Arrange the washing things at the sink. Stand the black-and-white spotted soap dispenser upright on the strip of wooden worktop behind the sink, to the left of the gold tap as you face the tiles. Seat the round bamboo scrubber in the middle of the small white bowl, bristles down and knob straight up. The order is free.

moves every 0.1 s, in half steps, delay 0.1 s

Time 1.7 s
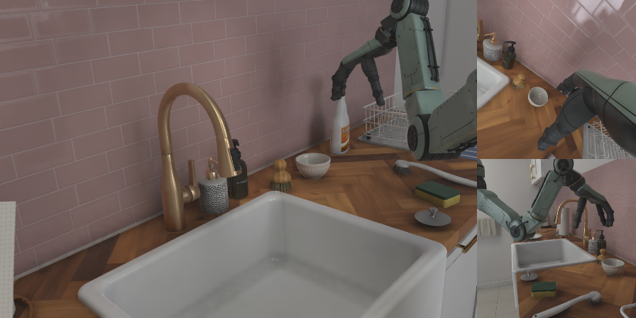C520 R572573559500600500429500570115t519487648i527625649m505626650r484626645e596579484

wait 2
R500502500e499496494
Re500492490
Re500490488
R500500498e500490488
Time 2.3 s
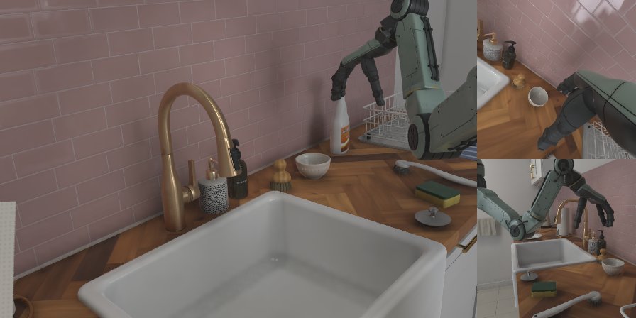C520 R572573559500600500429500570115t519487648i527625649m505626650r484626645e596578483

Re500490490
R500498500
hold
R500500500
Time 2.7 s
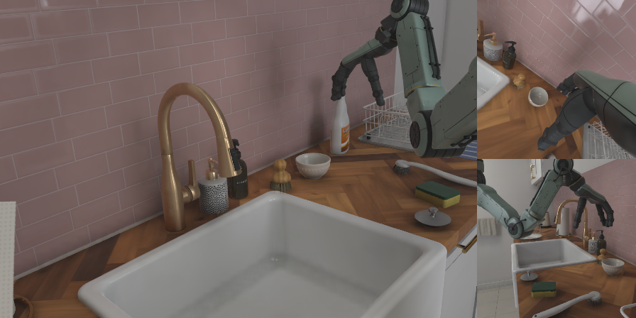C520 R572573559500600500428500570115t519487648i527625649m505626650r484626645e596577481

hold
hold
R480510499502504500500t500502501i500498501m500497500r500497500
R455522499504508499500t500505501i500497501m500499500r500494500
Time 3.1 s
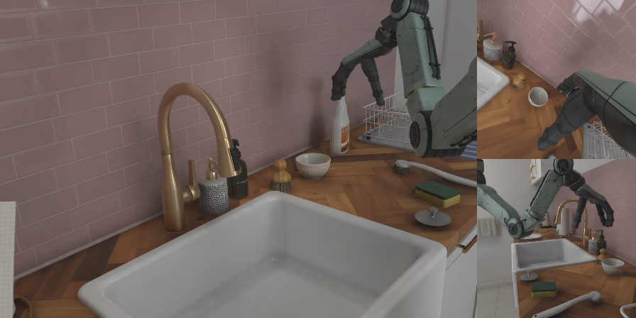C520 R572573559500600500429500570115t519487648i527625649m505626650r484626645e596577481

R433536496504510497500t500501500i500499500m500499500r500499500
R417542497506512497500t500502500i500497500m500497500r500498500
R408548496506514497500t500504500i500494500m500493500r500496500
R406550496508516497500t500508501i500492500m500490500r500492500
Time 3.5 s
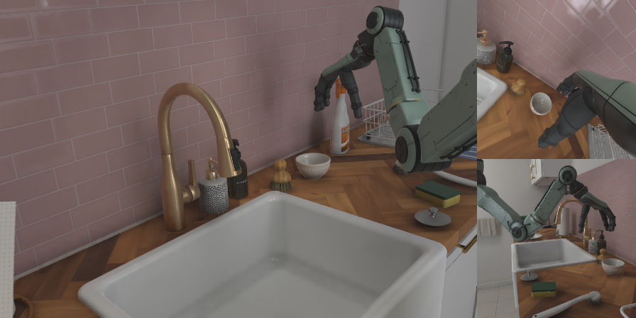C520 R557581559502600503435499576111t520491648i527621650m505622650r484622645e588583476

R406550496508516499500t500510500i500491500m500489500r500490500
R406550494508516499500t500511500i500490500m500489500r500490500
R410550496508516497500t500511500i500490500m500489500r500490500
R415546497508514497500t500510500i500489500m500490500r500490500
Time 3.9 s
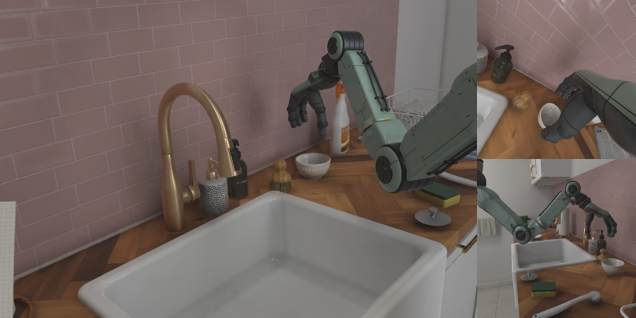C520 R536592559504600508445496583085t520504649i527608650m505608650r484610645e575589468

R425540498506512499500t500503500i500499500m500499500
R439532497506510499500t500510500i500496500m500498500r500494500
R455524497506508499500t499500500i500498500m500498500r500499500
R469516499t500502500i500495500m500495500r500497500
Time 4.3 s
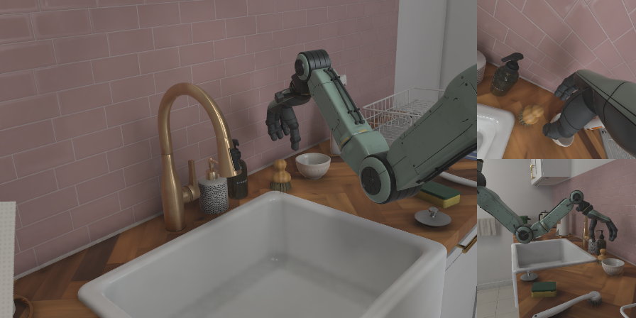C520 R521601558507599511453494588070t520513649i527601650m505603650r484600645e566591462

R484510499502502500500t500503500i500495500m500495500r500496500
R492504499t500502500i500499500m500499500
Rt501514499i500493500m500497500
Rt500500499i500499500m500498500
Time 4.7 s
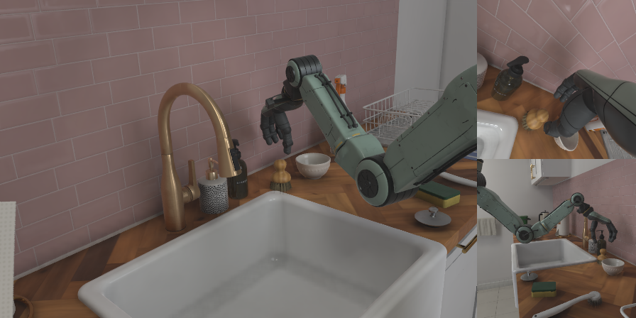C520 R518603558507599512454493589063t519515649i527597650m505598650r484597645e564592461

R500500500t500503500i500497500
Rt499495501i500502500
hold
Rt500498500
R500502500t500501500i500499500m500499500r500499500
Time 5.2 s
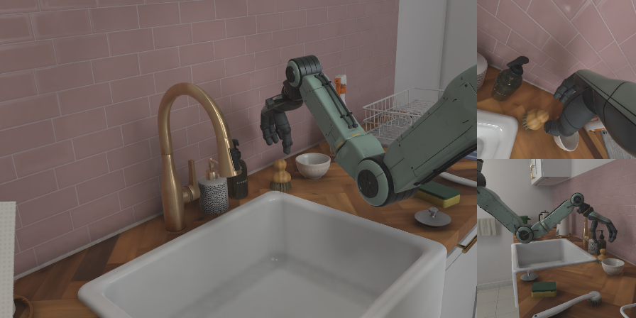C520 R518603558507599512454493588060t519517649i527595650m505596650r484596645e564592461

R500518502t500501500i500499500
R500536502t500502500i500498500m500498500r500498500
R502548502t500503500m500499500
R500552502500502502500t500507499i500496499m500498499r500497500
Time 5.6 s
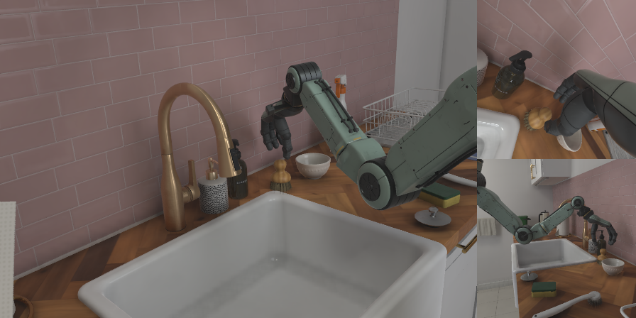C520 R518609559507599512454493588057t519519649i527594650m505595650r484595645e565594459

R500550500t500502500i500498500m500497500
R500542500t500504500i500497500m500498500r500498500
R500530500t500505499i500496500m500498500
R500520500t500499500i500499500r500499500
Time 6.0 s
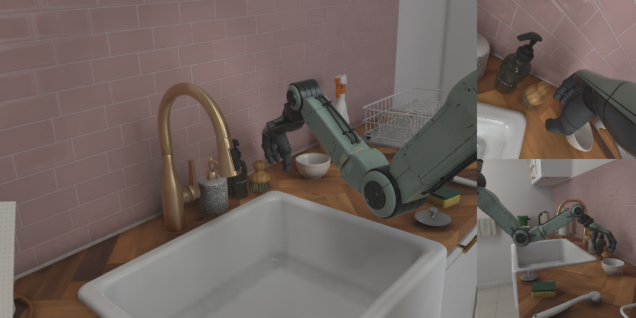C520 R518618559507599512455493589049t520523649i527591650m505592650r484592646e566596456

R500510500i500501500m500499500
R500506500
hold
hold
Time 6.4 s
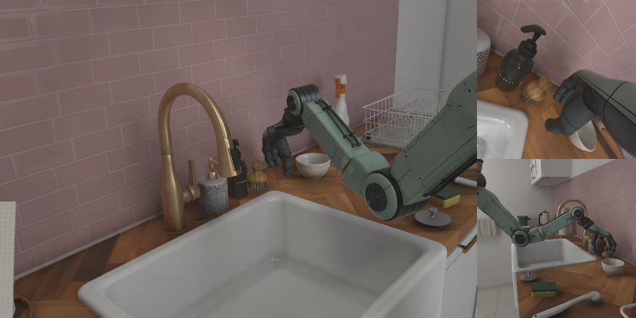C520 R518620559507599512455492589050t519521649i527591650m505591650r484592646e567597455

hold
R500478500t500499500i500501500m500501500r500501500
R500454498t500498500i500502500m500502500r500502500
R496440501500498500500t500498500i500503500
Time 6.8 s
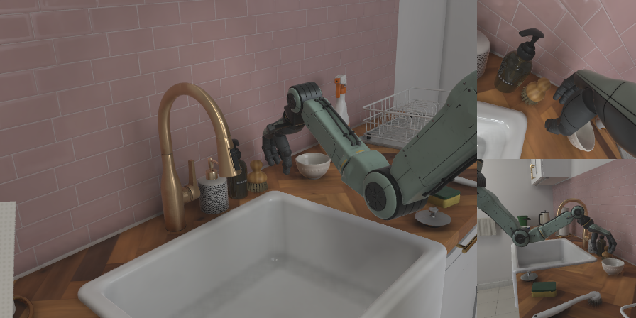C520 R518615559507599512455492589052t519521649i527592650m505592650r484593646e566596457

R488442500i500502500
R470456503498496500500t500498500m500501500r500501500
R450474504498494500500r500501500
R438490506500492498500
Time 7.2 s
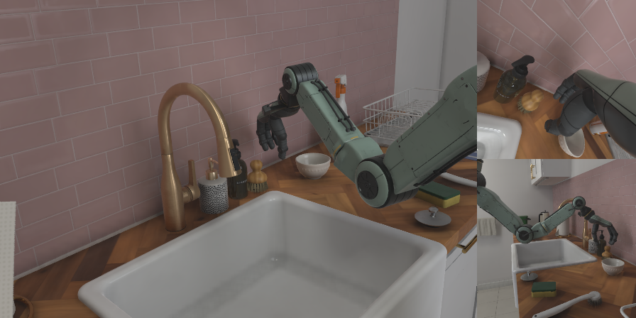C520 R513606559506599512453493588055t519519649i527593650m505593650r484594645e564592460

R438502506500492500500t500501500r500499500
R454524503500494500500i500499500m500499500r500499500
R472542500t500502500r500498500
R488552500502498502500t500503500
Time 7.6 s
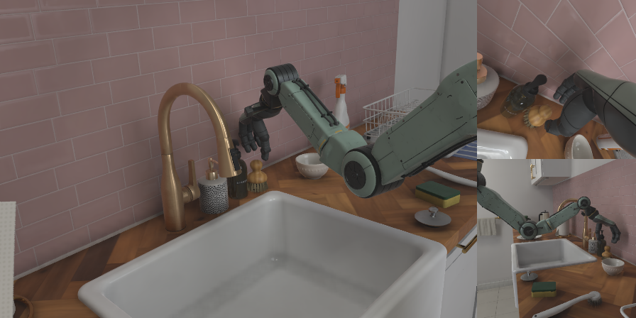C520 R501609560507599511448494585055t519519649i527593650m505593650r484593646e558587462

R496552501t501507499i500497500m500498500
R500540500t501500500i500500501m499500500r500499500
R502526500500500500500t500504500i500497500m500498500
R502514500t500498500i500499500m500499500
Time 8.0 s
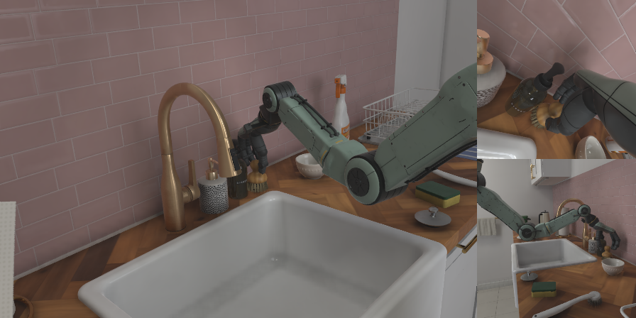C520 R500619560506599512448493585050t520523648i527592650m505592650r484592646e558590460

R500508500
Ri500501500
hold
R500500500
hold
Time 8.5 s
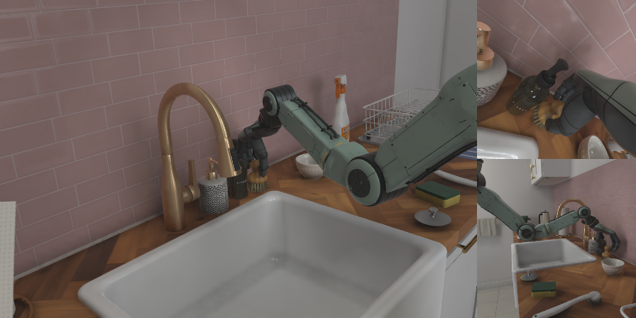C520 R500620561506599512448493585050t520522648i527591650m505591650r484592646e559590459

hold
Rt500503500i500496500m500497500r500496500
Rt500504500i500495500m500495500r500495500
Ri500495500r500495500
Rt500504500i500495500m500495500r500495500
Ri500495500m500495500r500495500
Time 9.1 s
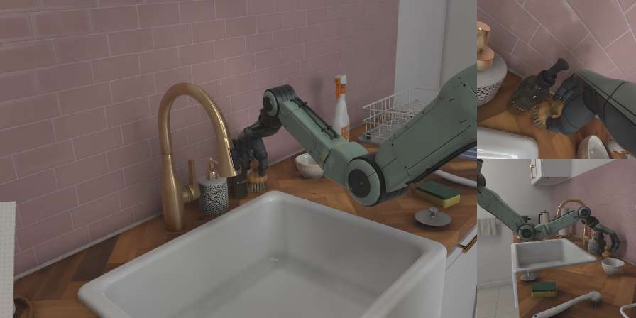C520 R500621561506599512448493585042t520525648i527586650m505587650r484587646e559590459

Rt500503500i500495500m500495500r500495500
Rt500503500i500495500m500495500r500495500
Rt500503500i500495500m500495500r500495500
Rt499503500i500494500m500495500r500495500
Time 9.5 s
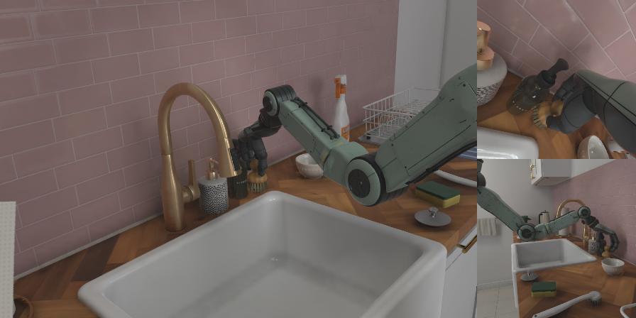C520 R500621561506599512448493585033t520529648i527580650m505581650r484581646e559590459

Rt499504500i500494500m500495500r500495500
Rt500504500i500494500m500495500r500495500
Rt500504500i500494500m500495500r500495500
Rt500501500i500498500m500499500r500494500
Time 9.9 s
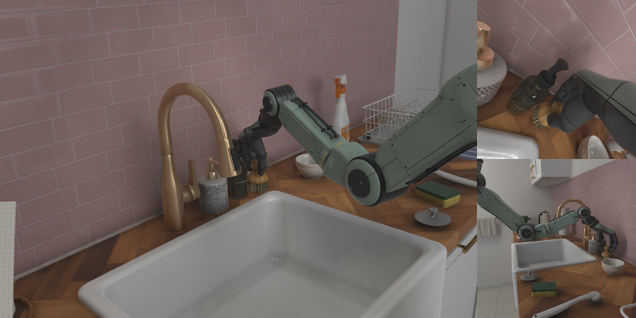C520 R500621561506599512448493585023t519532649i527573650m505575650r484574646e559590459

Rt501506499i500497499
Rt501511498i500495498m500499499
Rt501513496i500493497m500497498
R500486500t501511497
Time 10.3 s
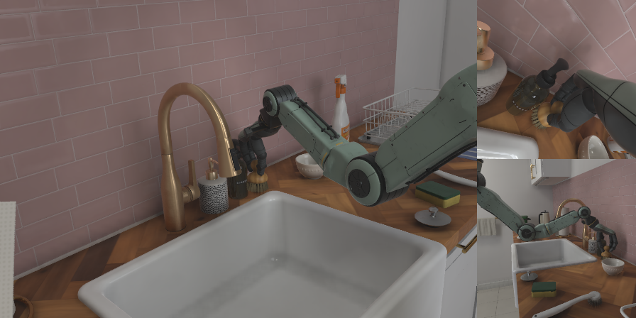C520 R500621561506599512448493585020t520534648i527572650m505574650r484569646e559591459

R500464500t501511497i500491497m500494498r500498500
R504436501
R515414504i499491498
R539418514500504500500
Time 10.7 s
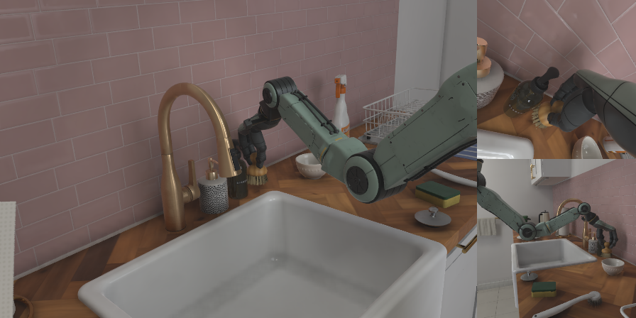C520 R501613561506599513448492585017t520536648i528571650m505573649r484567646e558589461

R569440528500506500500
R590468534498506500500
R599486539498508500500
R602498541500508498500
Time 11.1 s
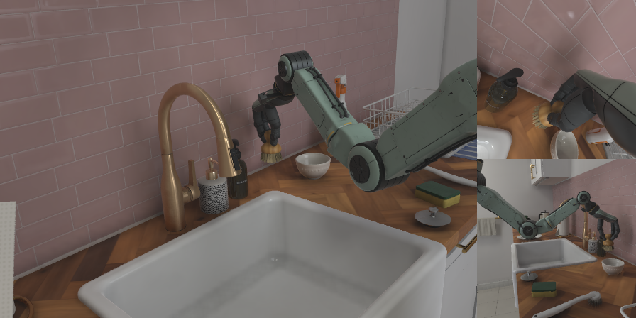C520 R517600567506599512451492587017t520535648i527571650m505572650r484566646e565586468

R597502537500508498500
R586504533500506500500
R573506529500506500500
R556512522
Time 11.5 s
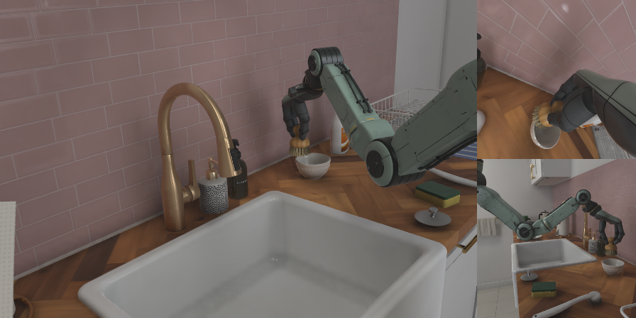C520 R537600574507599512456493589017t520535648i527571650m505572650r484566646e574586471

R532518513
R515518506500502500500
R504510501
R502504500
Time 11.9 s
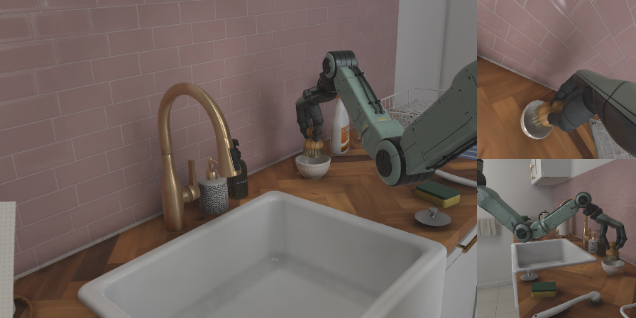C520 R544603577507599511457493590017t520535648i527571650m505572650r484566646e576587471

hold
Rt500511498m501496499
R500500500
hold
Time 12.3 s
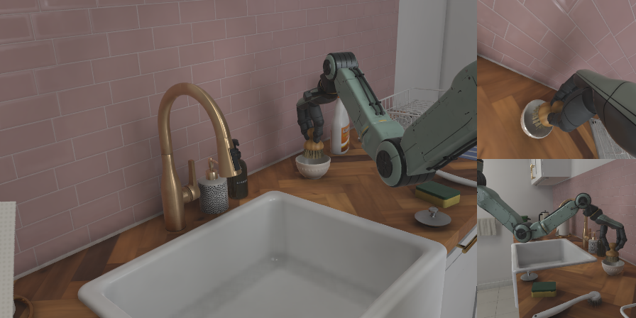C520 R544604577507599511458493590017t520535648i527571650m505572650r484566646e576587471

hold
hold
R498520500502500500500
R496542501
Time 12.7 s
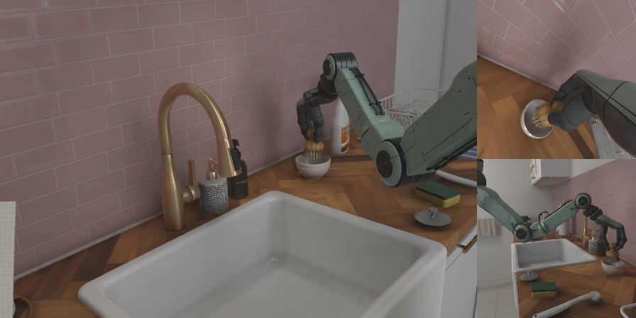C520 R544604577507599512458492590017t519535648i527571650m505573650r484566646e576587471

R498552500502500498500
R498546500
R498538500
R500526500t501508498i500494498m500496498
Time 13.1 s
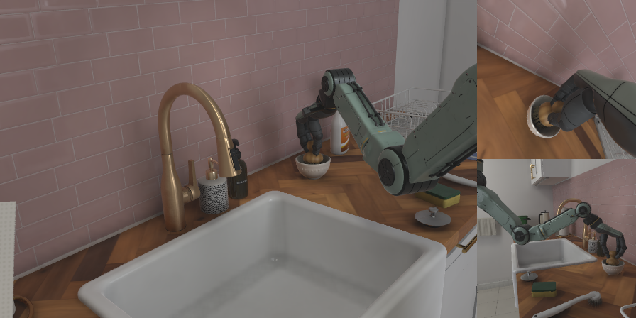C520 R544615577508599512458492590017t519535648i527571650m505573650r484566646e577590467

R500512500t500503499i500498499m500499499
R500504500t500499500i500501500m500501500
Rr500501500
Rt500499500i500501500m500501500r500502500
Rt500499500i500501500m500501500
Rt500497500i500503500m500503500r500504500
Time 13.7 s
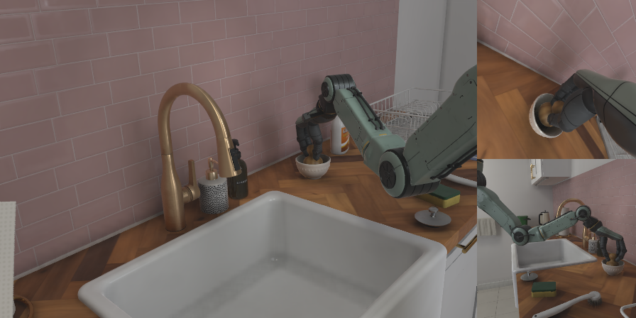C520 R544618577508599513458492590021t519534648i527572650m505574650r484568646e577591466

Rt501493500i500509500m500508500r500509500
Rt501488500i500513500m500510500r500513500
Rt501488500i500513500m500511500r500517500
Ri500510500m500509500r500511500
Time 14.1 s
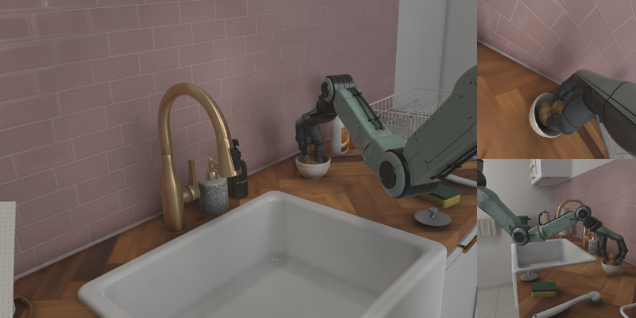C520 R544618578508599513458492590040t519525648i527583650m505583650r484579646e577591466

Rt500497501r500510500
Rt500500501
Rt500502500r500503500
hold
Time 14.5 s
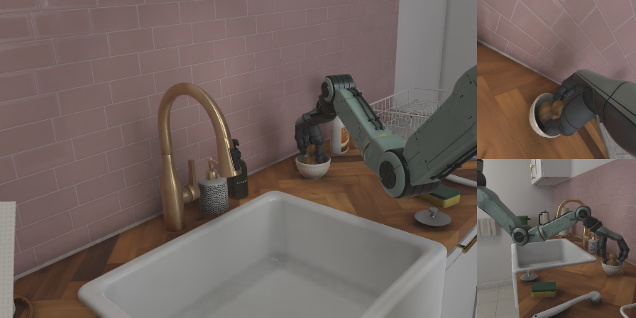C520 R544618578508599513458492590051t520520649i527591650m505591650r484591646e577591466

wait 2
R500478498t500499500i500502500m500502500r500501500
R500452498i500501500
R498428498t500497500i500503500m500504500r500504500
R495414497t500499500i500501500m500501500r500501500
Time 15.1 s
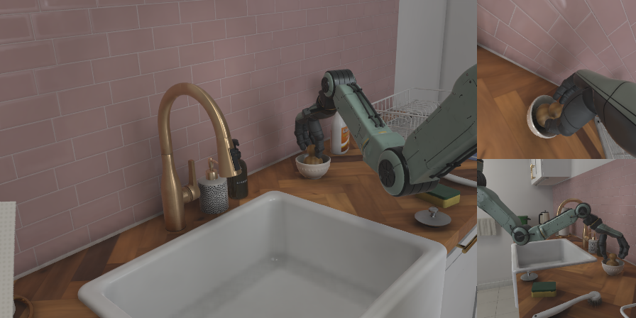C520 R544613577508599513458492590052t520521649i527592650m505592650r484592646e577590467

R487406492498496500500t500496500i500504500m500503500r500504500
R477406483498492500500t500499500i500501500m500500499r500501500
R459420472498486502500t500496500i500504500m500504500r500504500
R441438461496482503500t500499500i500501500m500501500r500501500
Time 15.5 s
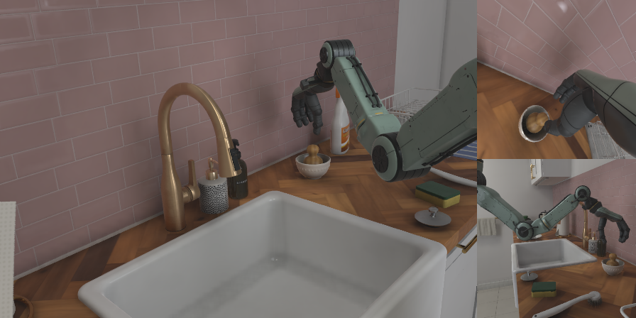C520 R541593575507599513455492589058t519518649i527595650m505595650r484595646e574584473

R427462451494478503500t500496500i500504500m500504500r500504500
R419484446494474503500t500499500i500501500m500501500r500501500
R416496444496474503500t500496500i500504500m500504500r500504500
R416500444497474505500t500499500i500501500m500501500r500501500
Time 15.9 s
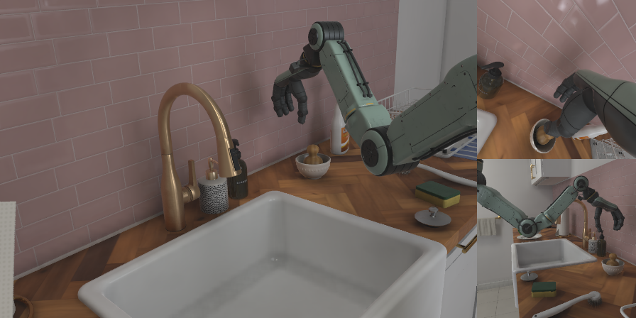C520 R523584564503599511439493579064t519515649i528598650m505598650r484599646e566582472

R416500442495474505500t500495500i500504500m500504500r500504500
R416500442495474505500t500498500i500501500m500501500r500501500
R418500444497474505500t500495500i500504500m500504500r500504500
R418500444497474505500t500499500i500502500m500501500r500501500
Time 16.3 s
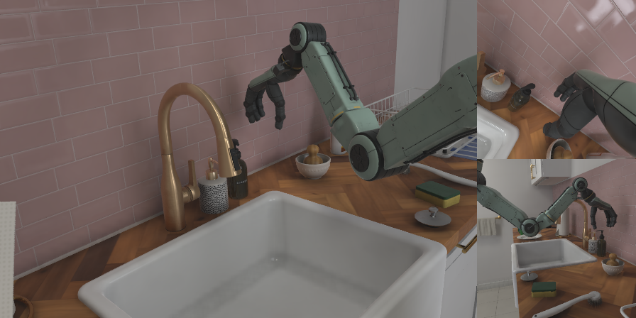C520 R506584553499600509427493568070t519511649i528601650m505601650r484602646e561582470

R416500444495474505500t500496500i500505500m500505500r500505500
R416502444495474505500t500498500i500502500m500502500r500502500
R423508447496478503500t500495500i500504500m500505500r500505500
R430512452498482502500t500498500i500501500m500501500r500501500
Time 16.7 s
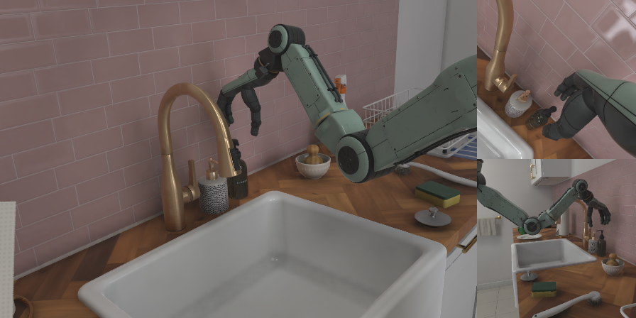C520 R488584540494600506415492552078t519508649i528605650m505605650r484605646e554581467

R441522461499486504500t500495500i500504500m500504500r500504500
R455530471498490502500t500494500i500505500m500505500r500505500
R473530482t500495500
R484526488
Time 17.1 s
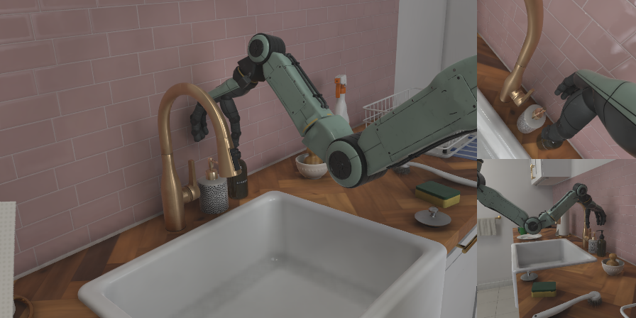C520 R475588532493600504410492542087t519503649i528609650m505609650r484610646e549582463

R493516493
R495506497
hold
R500500500
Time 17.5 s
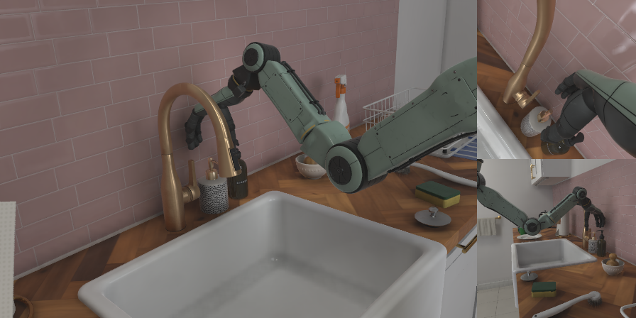C520 R472592530493600504410492542092t519500649i528611650m505611650r484612646e549583461

hold
hold
R498520502
R495542505500500502500
R493556507
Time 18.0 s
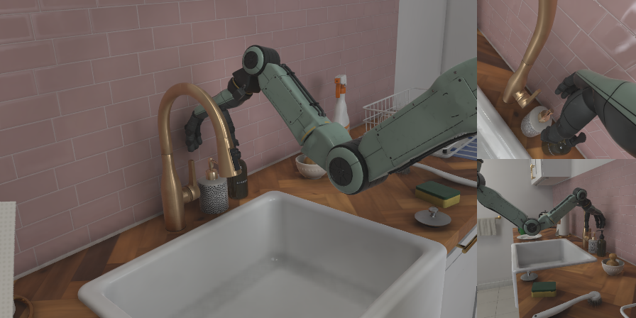C520 R471597530492600504410491542092t519500649i528611650m505611650r484612646e550585460

R495560507
R497558505
R498554502
R500552500
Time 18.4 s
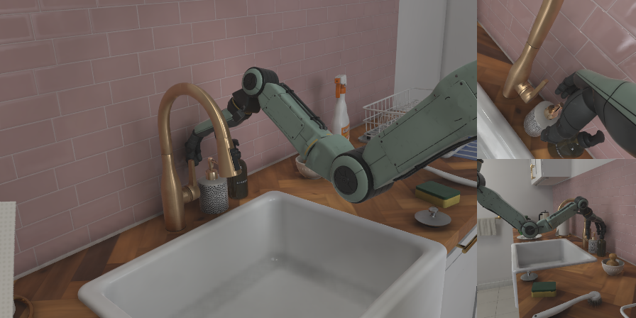C520 R471608531492600503410491542092t519500649i528611650m505611650r484612646e551587458

R500546500
R500534498
R500522498
R500512500
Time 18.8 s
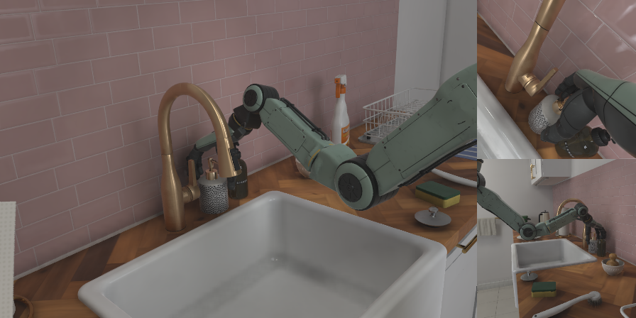C520 R471617531492600504410491542092t519500649i528611650m505611650r484612646e553590456

R500506500
R500502500
R500502500
hold
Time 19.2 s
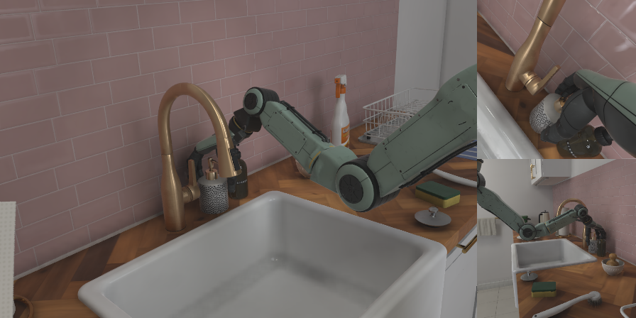C520 R471618531492600504410491542092t519500649i528611650m505611650r484612646e553591455

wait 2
Rt500503500i500499500m500497500r500497500
Rt500505500i500497500m500495500r500496500
Rr500496500
Rt500504500i500497500m500495500r500495500
Rt500504500i500497500m500495500r500495500
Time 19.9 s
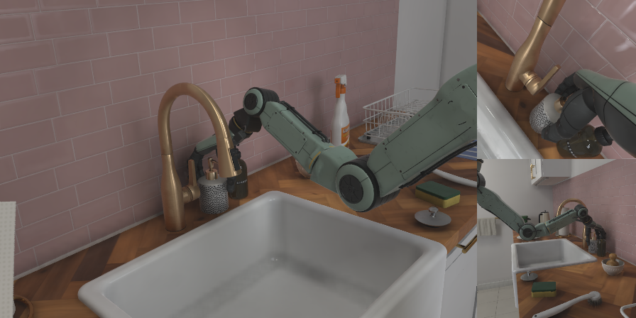C520 R471618531492600504410491542085t519504649i528609650m505607650r484608646e553591455

Rt500504500m500495500r500495500
Rt500504500i500497500m500495500r500495500
Rt500504500i500497500m500495500r500495500
Rt500504500m501500500r500495500
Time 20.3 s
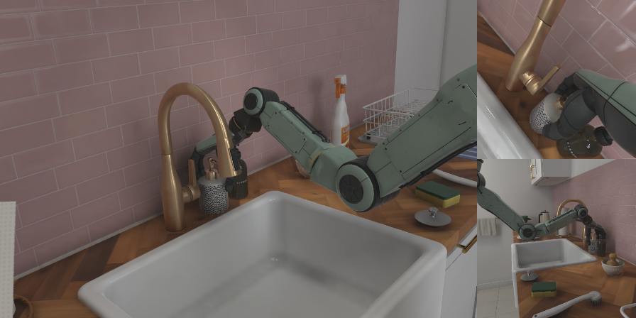C520 R471618531492600504410491542076t519509649i528606650m505602650r484602646e553591455

Rt500499500i500497500m500501500r500495500
Ri500497500r500495500
Ri500497500r500495500
Rt500507500i500499500m500498500r500502500
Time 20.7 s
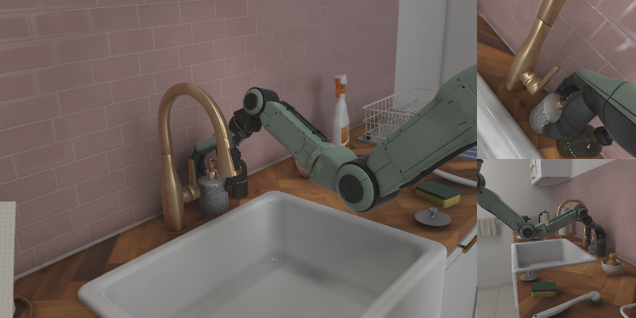C520 R471618531492600504410491542074t519509649i528603650m505602650r484596646e553591455

Rt501518499i499493500m500495499
Rt502529497i499486499m500492499
Rt502529496i499484499m500491499
R500486502t501530495i500482498m501488498
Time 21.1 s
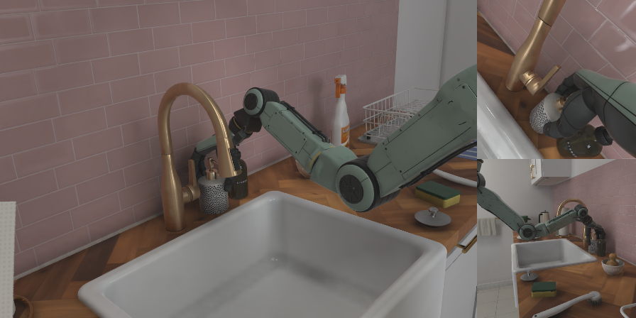C520 R471618531492600504410491542070t520513649i527602650m505602650r484597646e553591455

R504466501r500498500
R517448495i500482498
R537444478
R556458459
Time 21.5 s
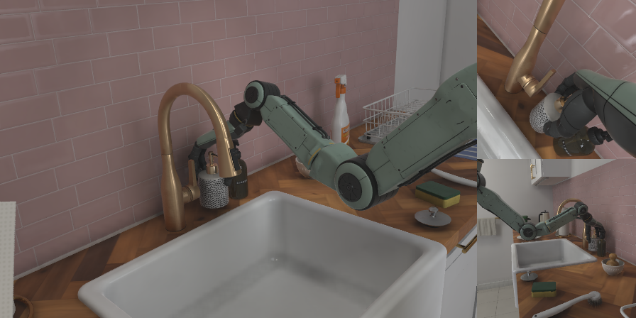C520 R472613531492600504410491542069t520514649i528602650m505602650r484596646e553590456

R570484440
R576504429
R580510427
R582510426
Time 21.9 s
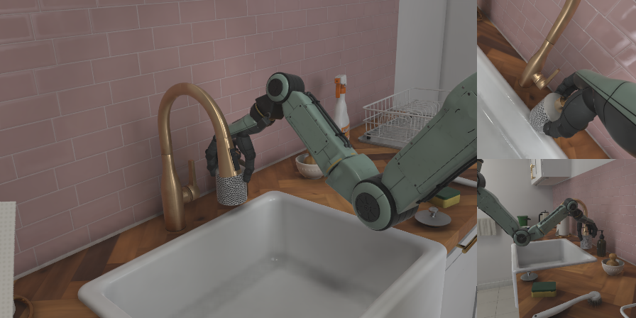C520 R486608519491599505410490542069t520513649i528602650m505602650r484596646e561600448

R584510426
R581512423
R579512421
R570512416
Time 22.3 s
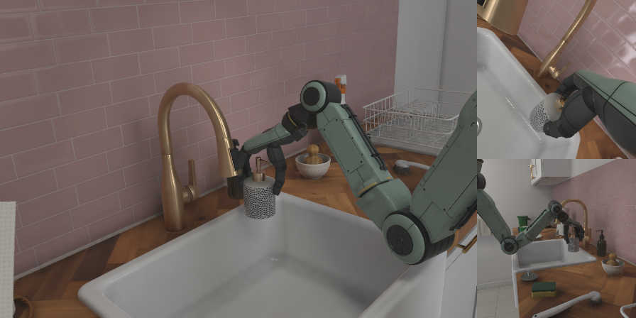C520 R506611501491599505410490542069t520513649i528601650m505601650r484596646e576612430

R561510410498502498500
R545510400
R524510393498502498500
R499508391498504498500
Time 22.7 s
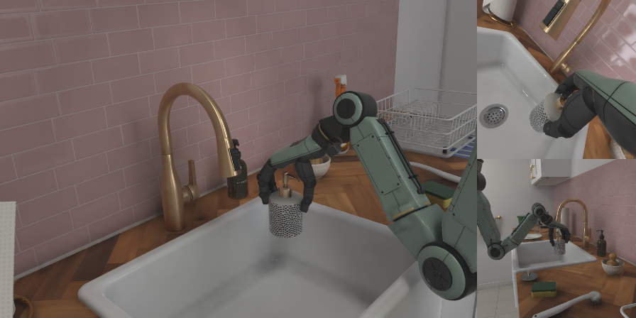C520 R516613483491599505410490543069t520513649i528601650m505601650r484596646e584617417

R477506394498506498500
R460502403
R450500415498504500500
R444500424498506500500
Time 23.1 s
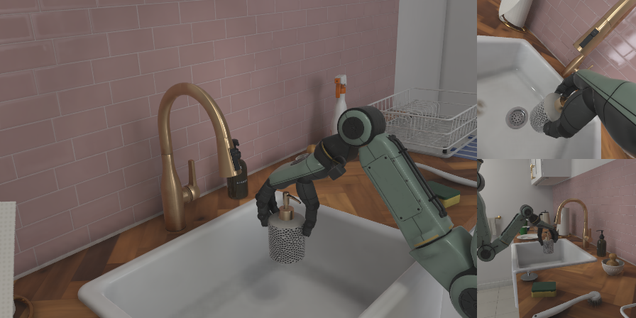C520 R512615461492600505412491546069t520513649i528601650m505601650r484596646e590619403

R438500427498504500500
R432496430498504502500
R425496433500506502500
R417496434500506500500
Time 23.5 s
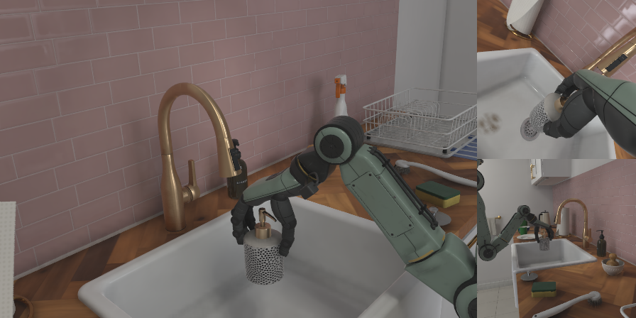C520 R499615445492600504414491550069t520513649i528601650m505601650r484596646e588619402

R410494441498506500500
R403492452498506502500
R398492471498508502500
R395490490500508502500
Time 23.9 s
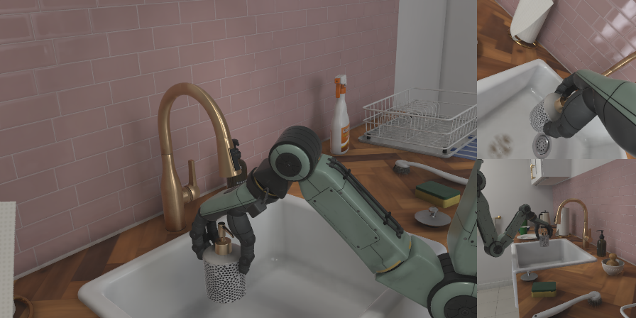C520 R476615431493600505417491555069t520513649i528601650m505601650r484596646e569616403

R395486512500508502500
R397486530500508502500
R404486547500508502500
R411484563500508502500
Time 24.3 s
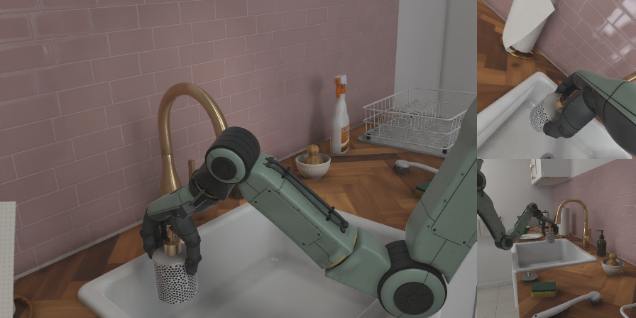C520 R456613433494600505421492560069t520513649i528601650m505601650r484596646e554610405

R418484574500506502500
R421484577501506504500
R423484579501506504500
R424484581500506502500
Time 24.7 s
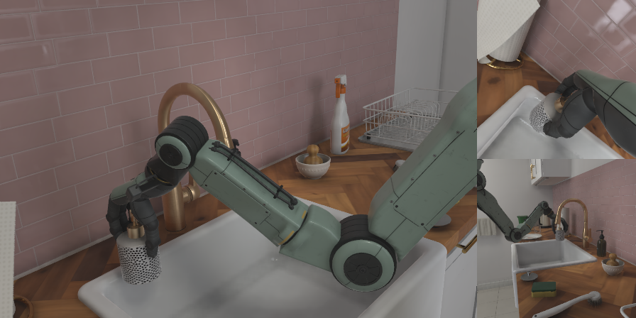C520 R437611448494600505424492564069t520513649i528601650m505601650r484596646e538601412

R427486578500508502500
R431490576503508504500
R440498566503506504500
R452506556
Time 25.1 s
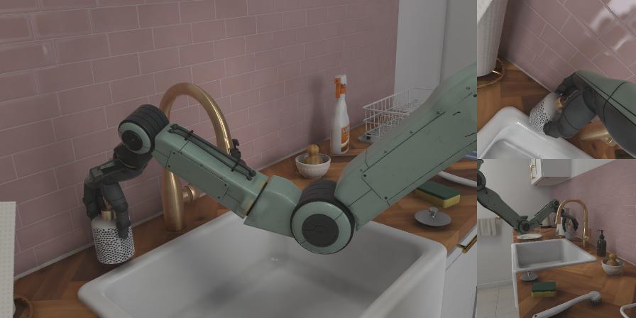C520 R420609464495600505427492568069t520513649i528601650m505601650r484596646e524588420

R471516535501502504500
R487524520
R498518510
hold
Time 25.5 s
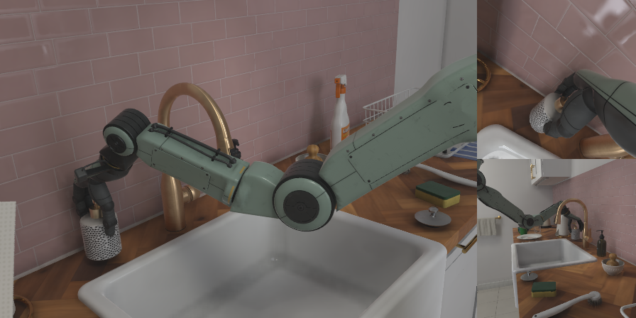C520 R412614472494600505429492569069t520513649i528601650m505601650r484596646e520581424

hold
hold
hold
hold
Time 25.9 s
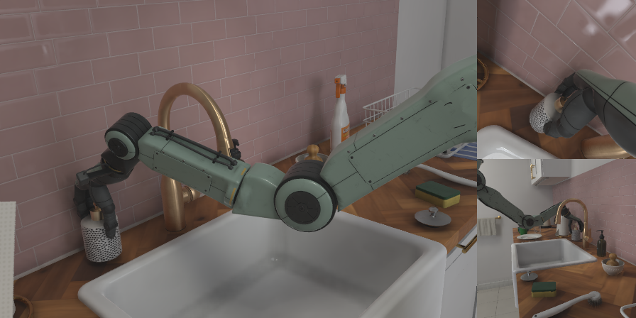C520 R412614472493600506429491570069t520513649i528601650m505601650r484596646e520582424

R502496500t502529495i498482498
hold
hold
R502506500502500498500
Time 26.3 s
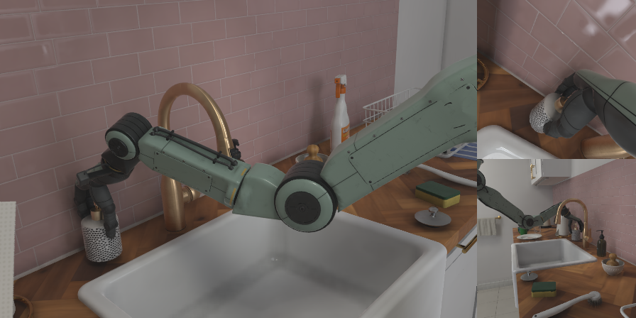C520 R412614472493600506429491570069t520513649i527601650m505601650r484596646e520582424

R502516500
R500520500
R500516500500500498500t501523497i500487499m500491499
R500508500t500508500i500496500m500497500
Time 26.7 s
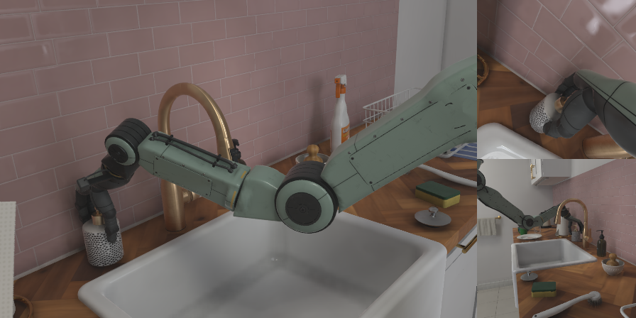C520 R412617472494600506429491569069t520513649i527601650m505601650r484596646e520582424

R500500500t500499500i500501500m500501500
R502500500r500501500
Ri500501500m500501500r500502500
Rt500499500i500501500m500501500
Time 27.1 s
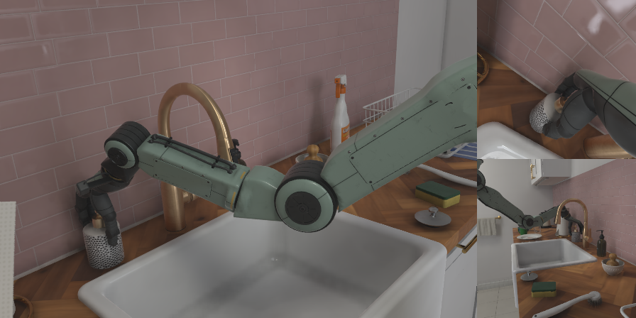C520 R412618472495600506429492569073t520511649i528604650m505603650r484597646e520582424

Rt500498500i500503500m500503500r500504500
Rt500492500i499507500m500507500r500509500
Rt499490500i500509500m500509500r500513500
Ri500507500m501507500r500511500
Ri500502500m501503500
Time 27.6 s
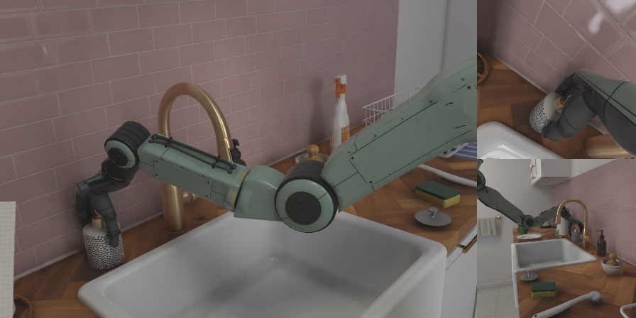C520 R413618472495600506429492569087t520504649i527610650m505610650r484606646e520582424

Ri500499500
Rm500499500
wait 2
R500478500
R502456500
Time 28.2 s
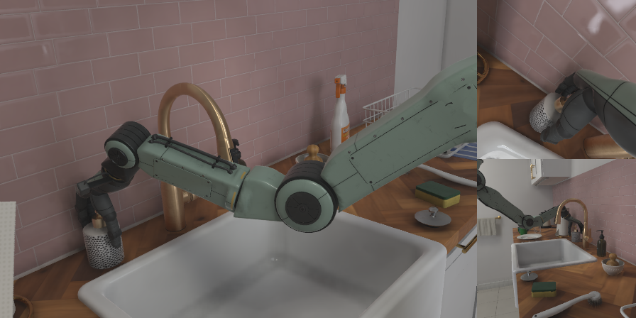C520 R413618472495600506429492569093t519500649i527612650m505612650r484612646e520581424

R502432498
R502418498
R503406495
R509408493500500500500
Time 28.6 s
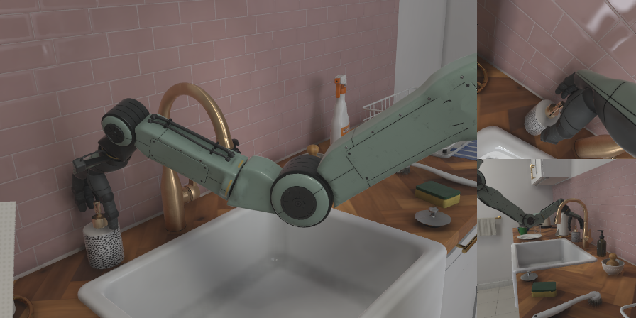C520 R413605472495600506429492569093t519500649i527612650m505612650r484612646e518579424

R527424476503500504500
R544446459505500505500
R549466452505500505500
R545478454505500505500
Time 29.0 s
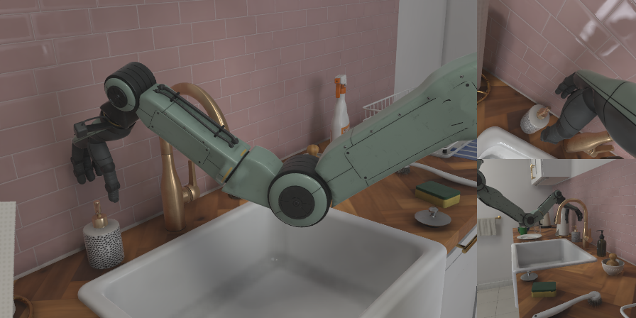C520 R418588467492599509429488569093t519500649i527612650m505612650r484612646e518580422

R537490464505500503500
R528496473503500504500
R516498485
hold
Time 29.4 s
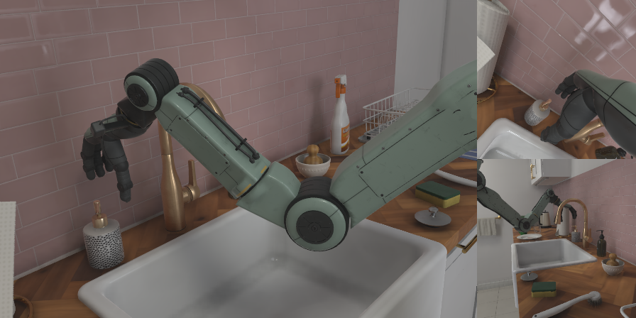C520 R426585459487598512430482569093t519500649i527612650m505612650r484612646e523588417

hold
hold
hold
hold
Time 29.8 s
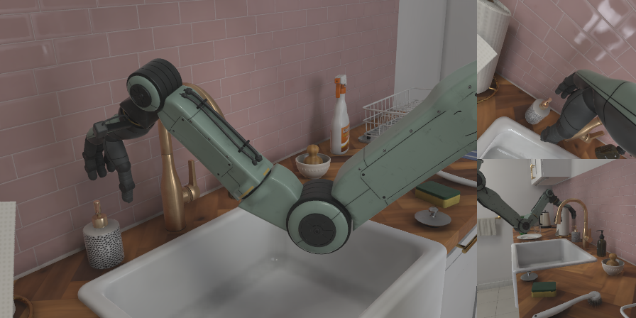C520 R427585458487598512430482569093t519500649i527612650m505612650r484612646e523588417

hold
hold
hold
hold
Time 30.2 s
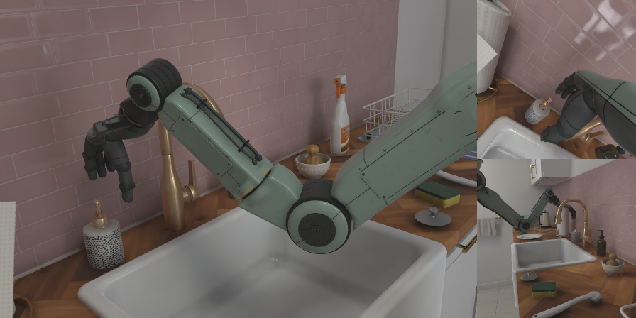C520 R427585458487598512430483569093t519500649i527612650m505612650r484612646e523588417

hold
hold
hold
hold
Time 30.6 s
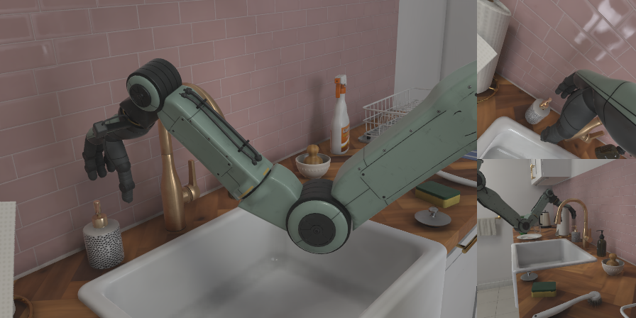C520 R427585458487598512430483569093t519500649i527612650m505612650r484612646e523588417

done
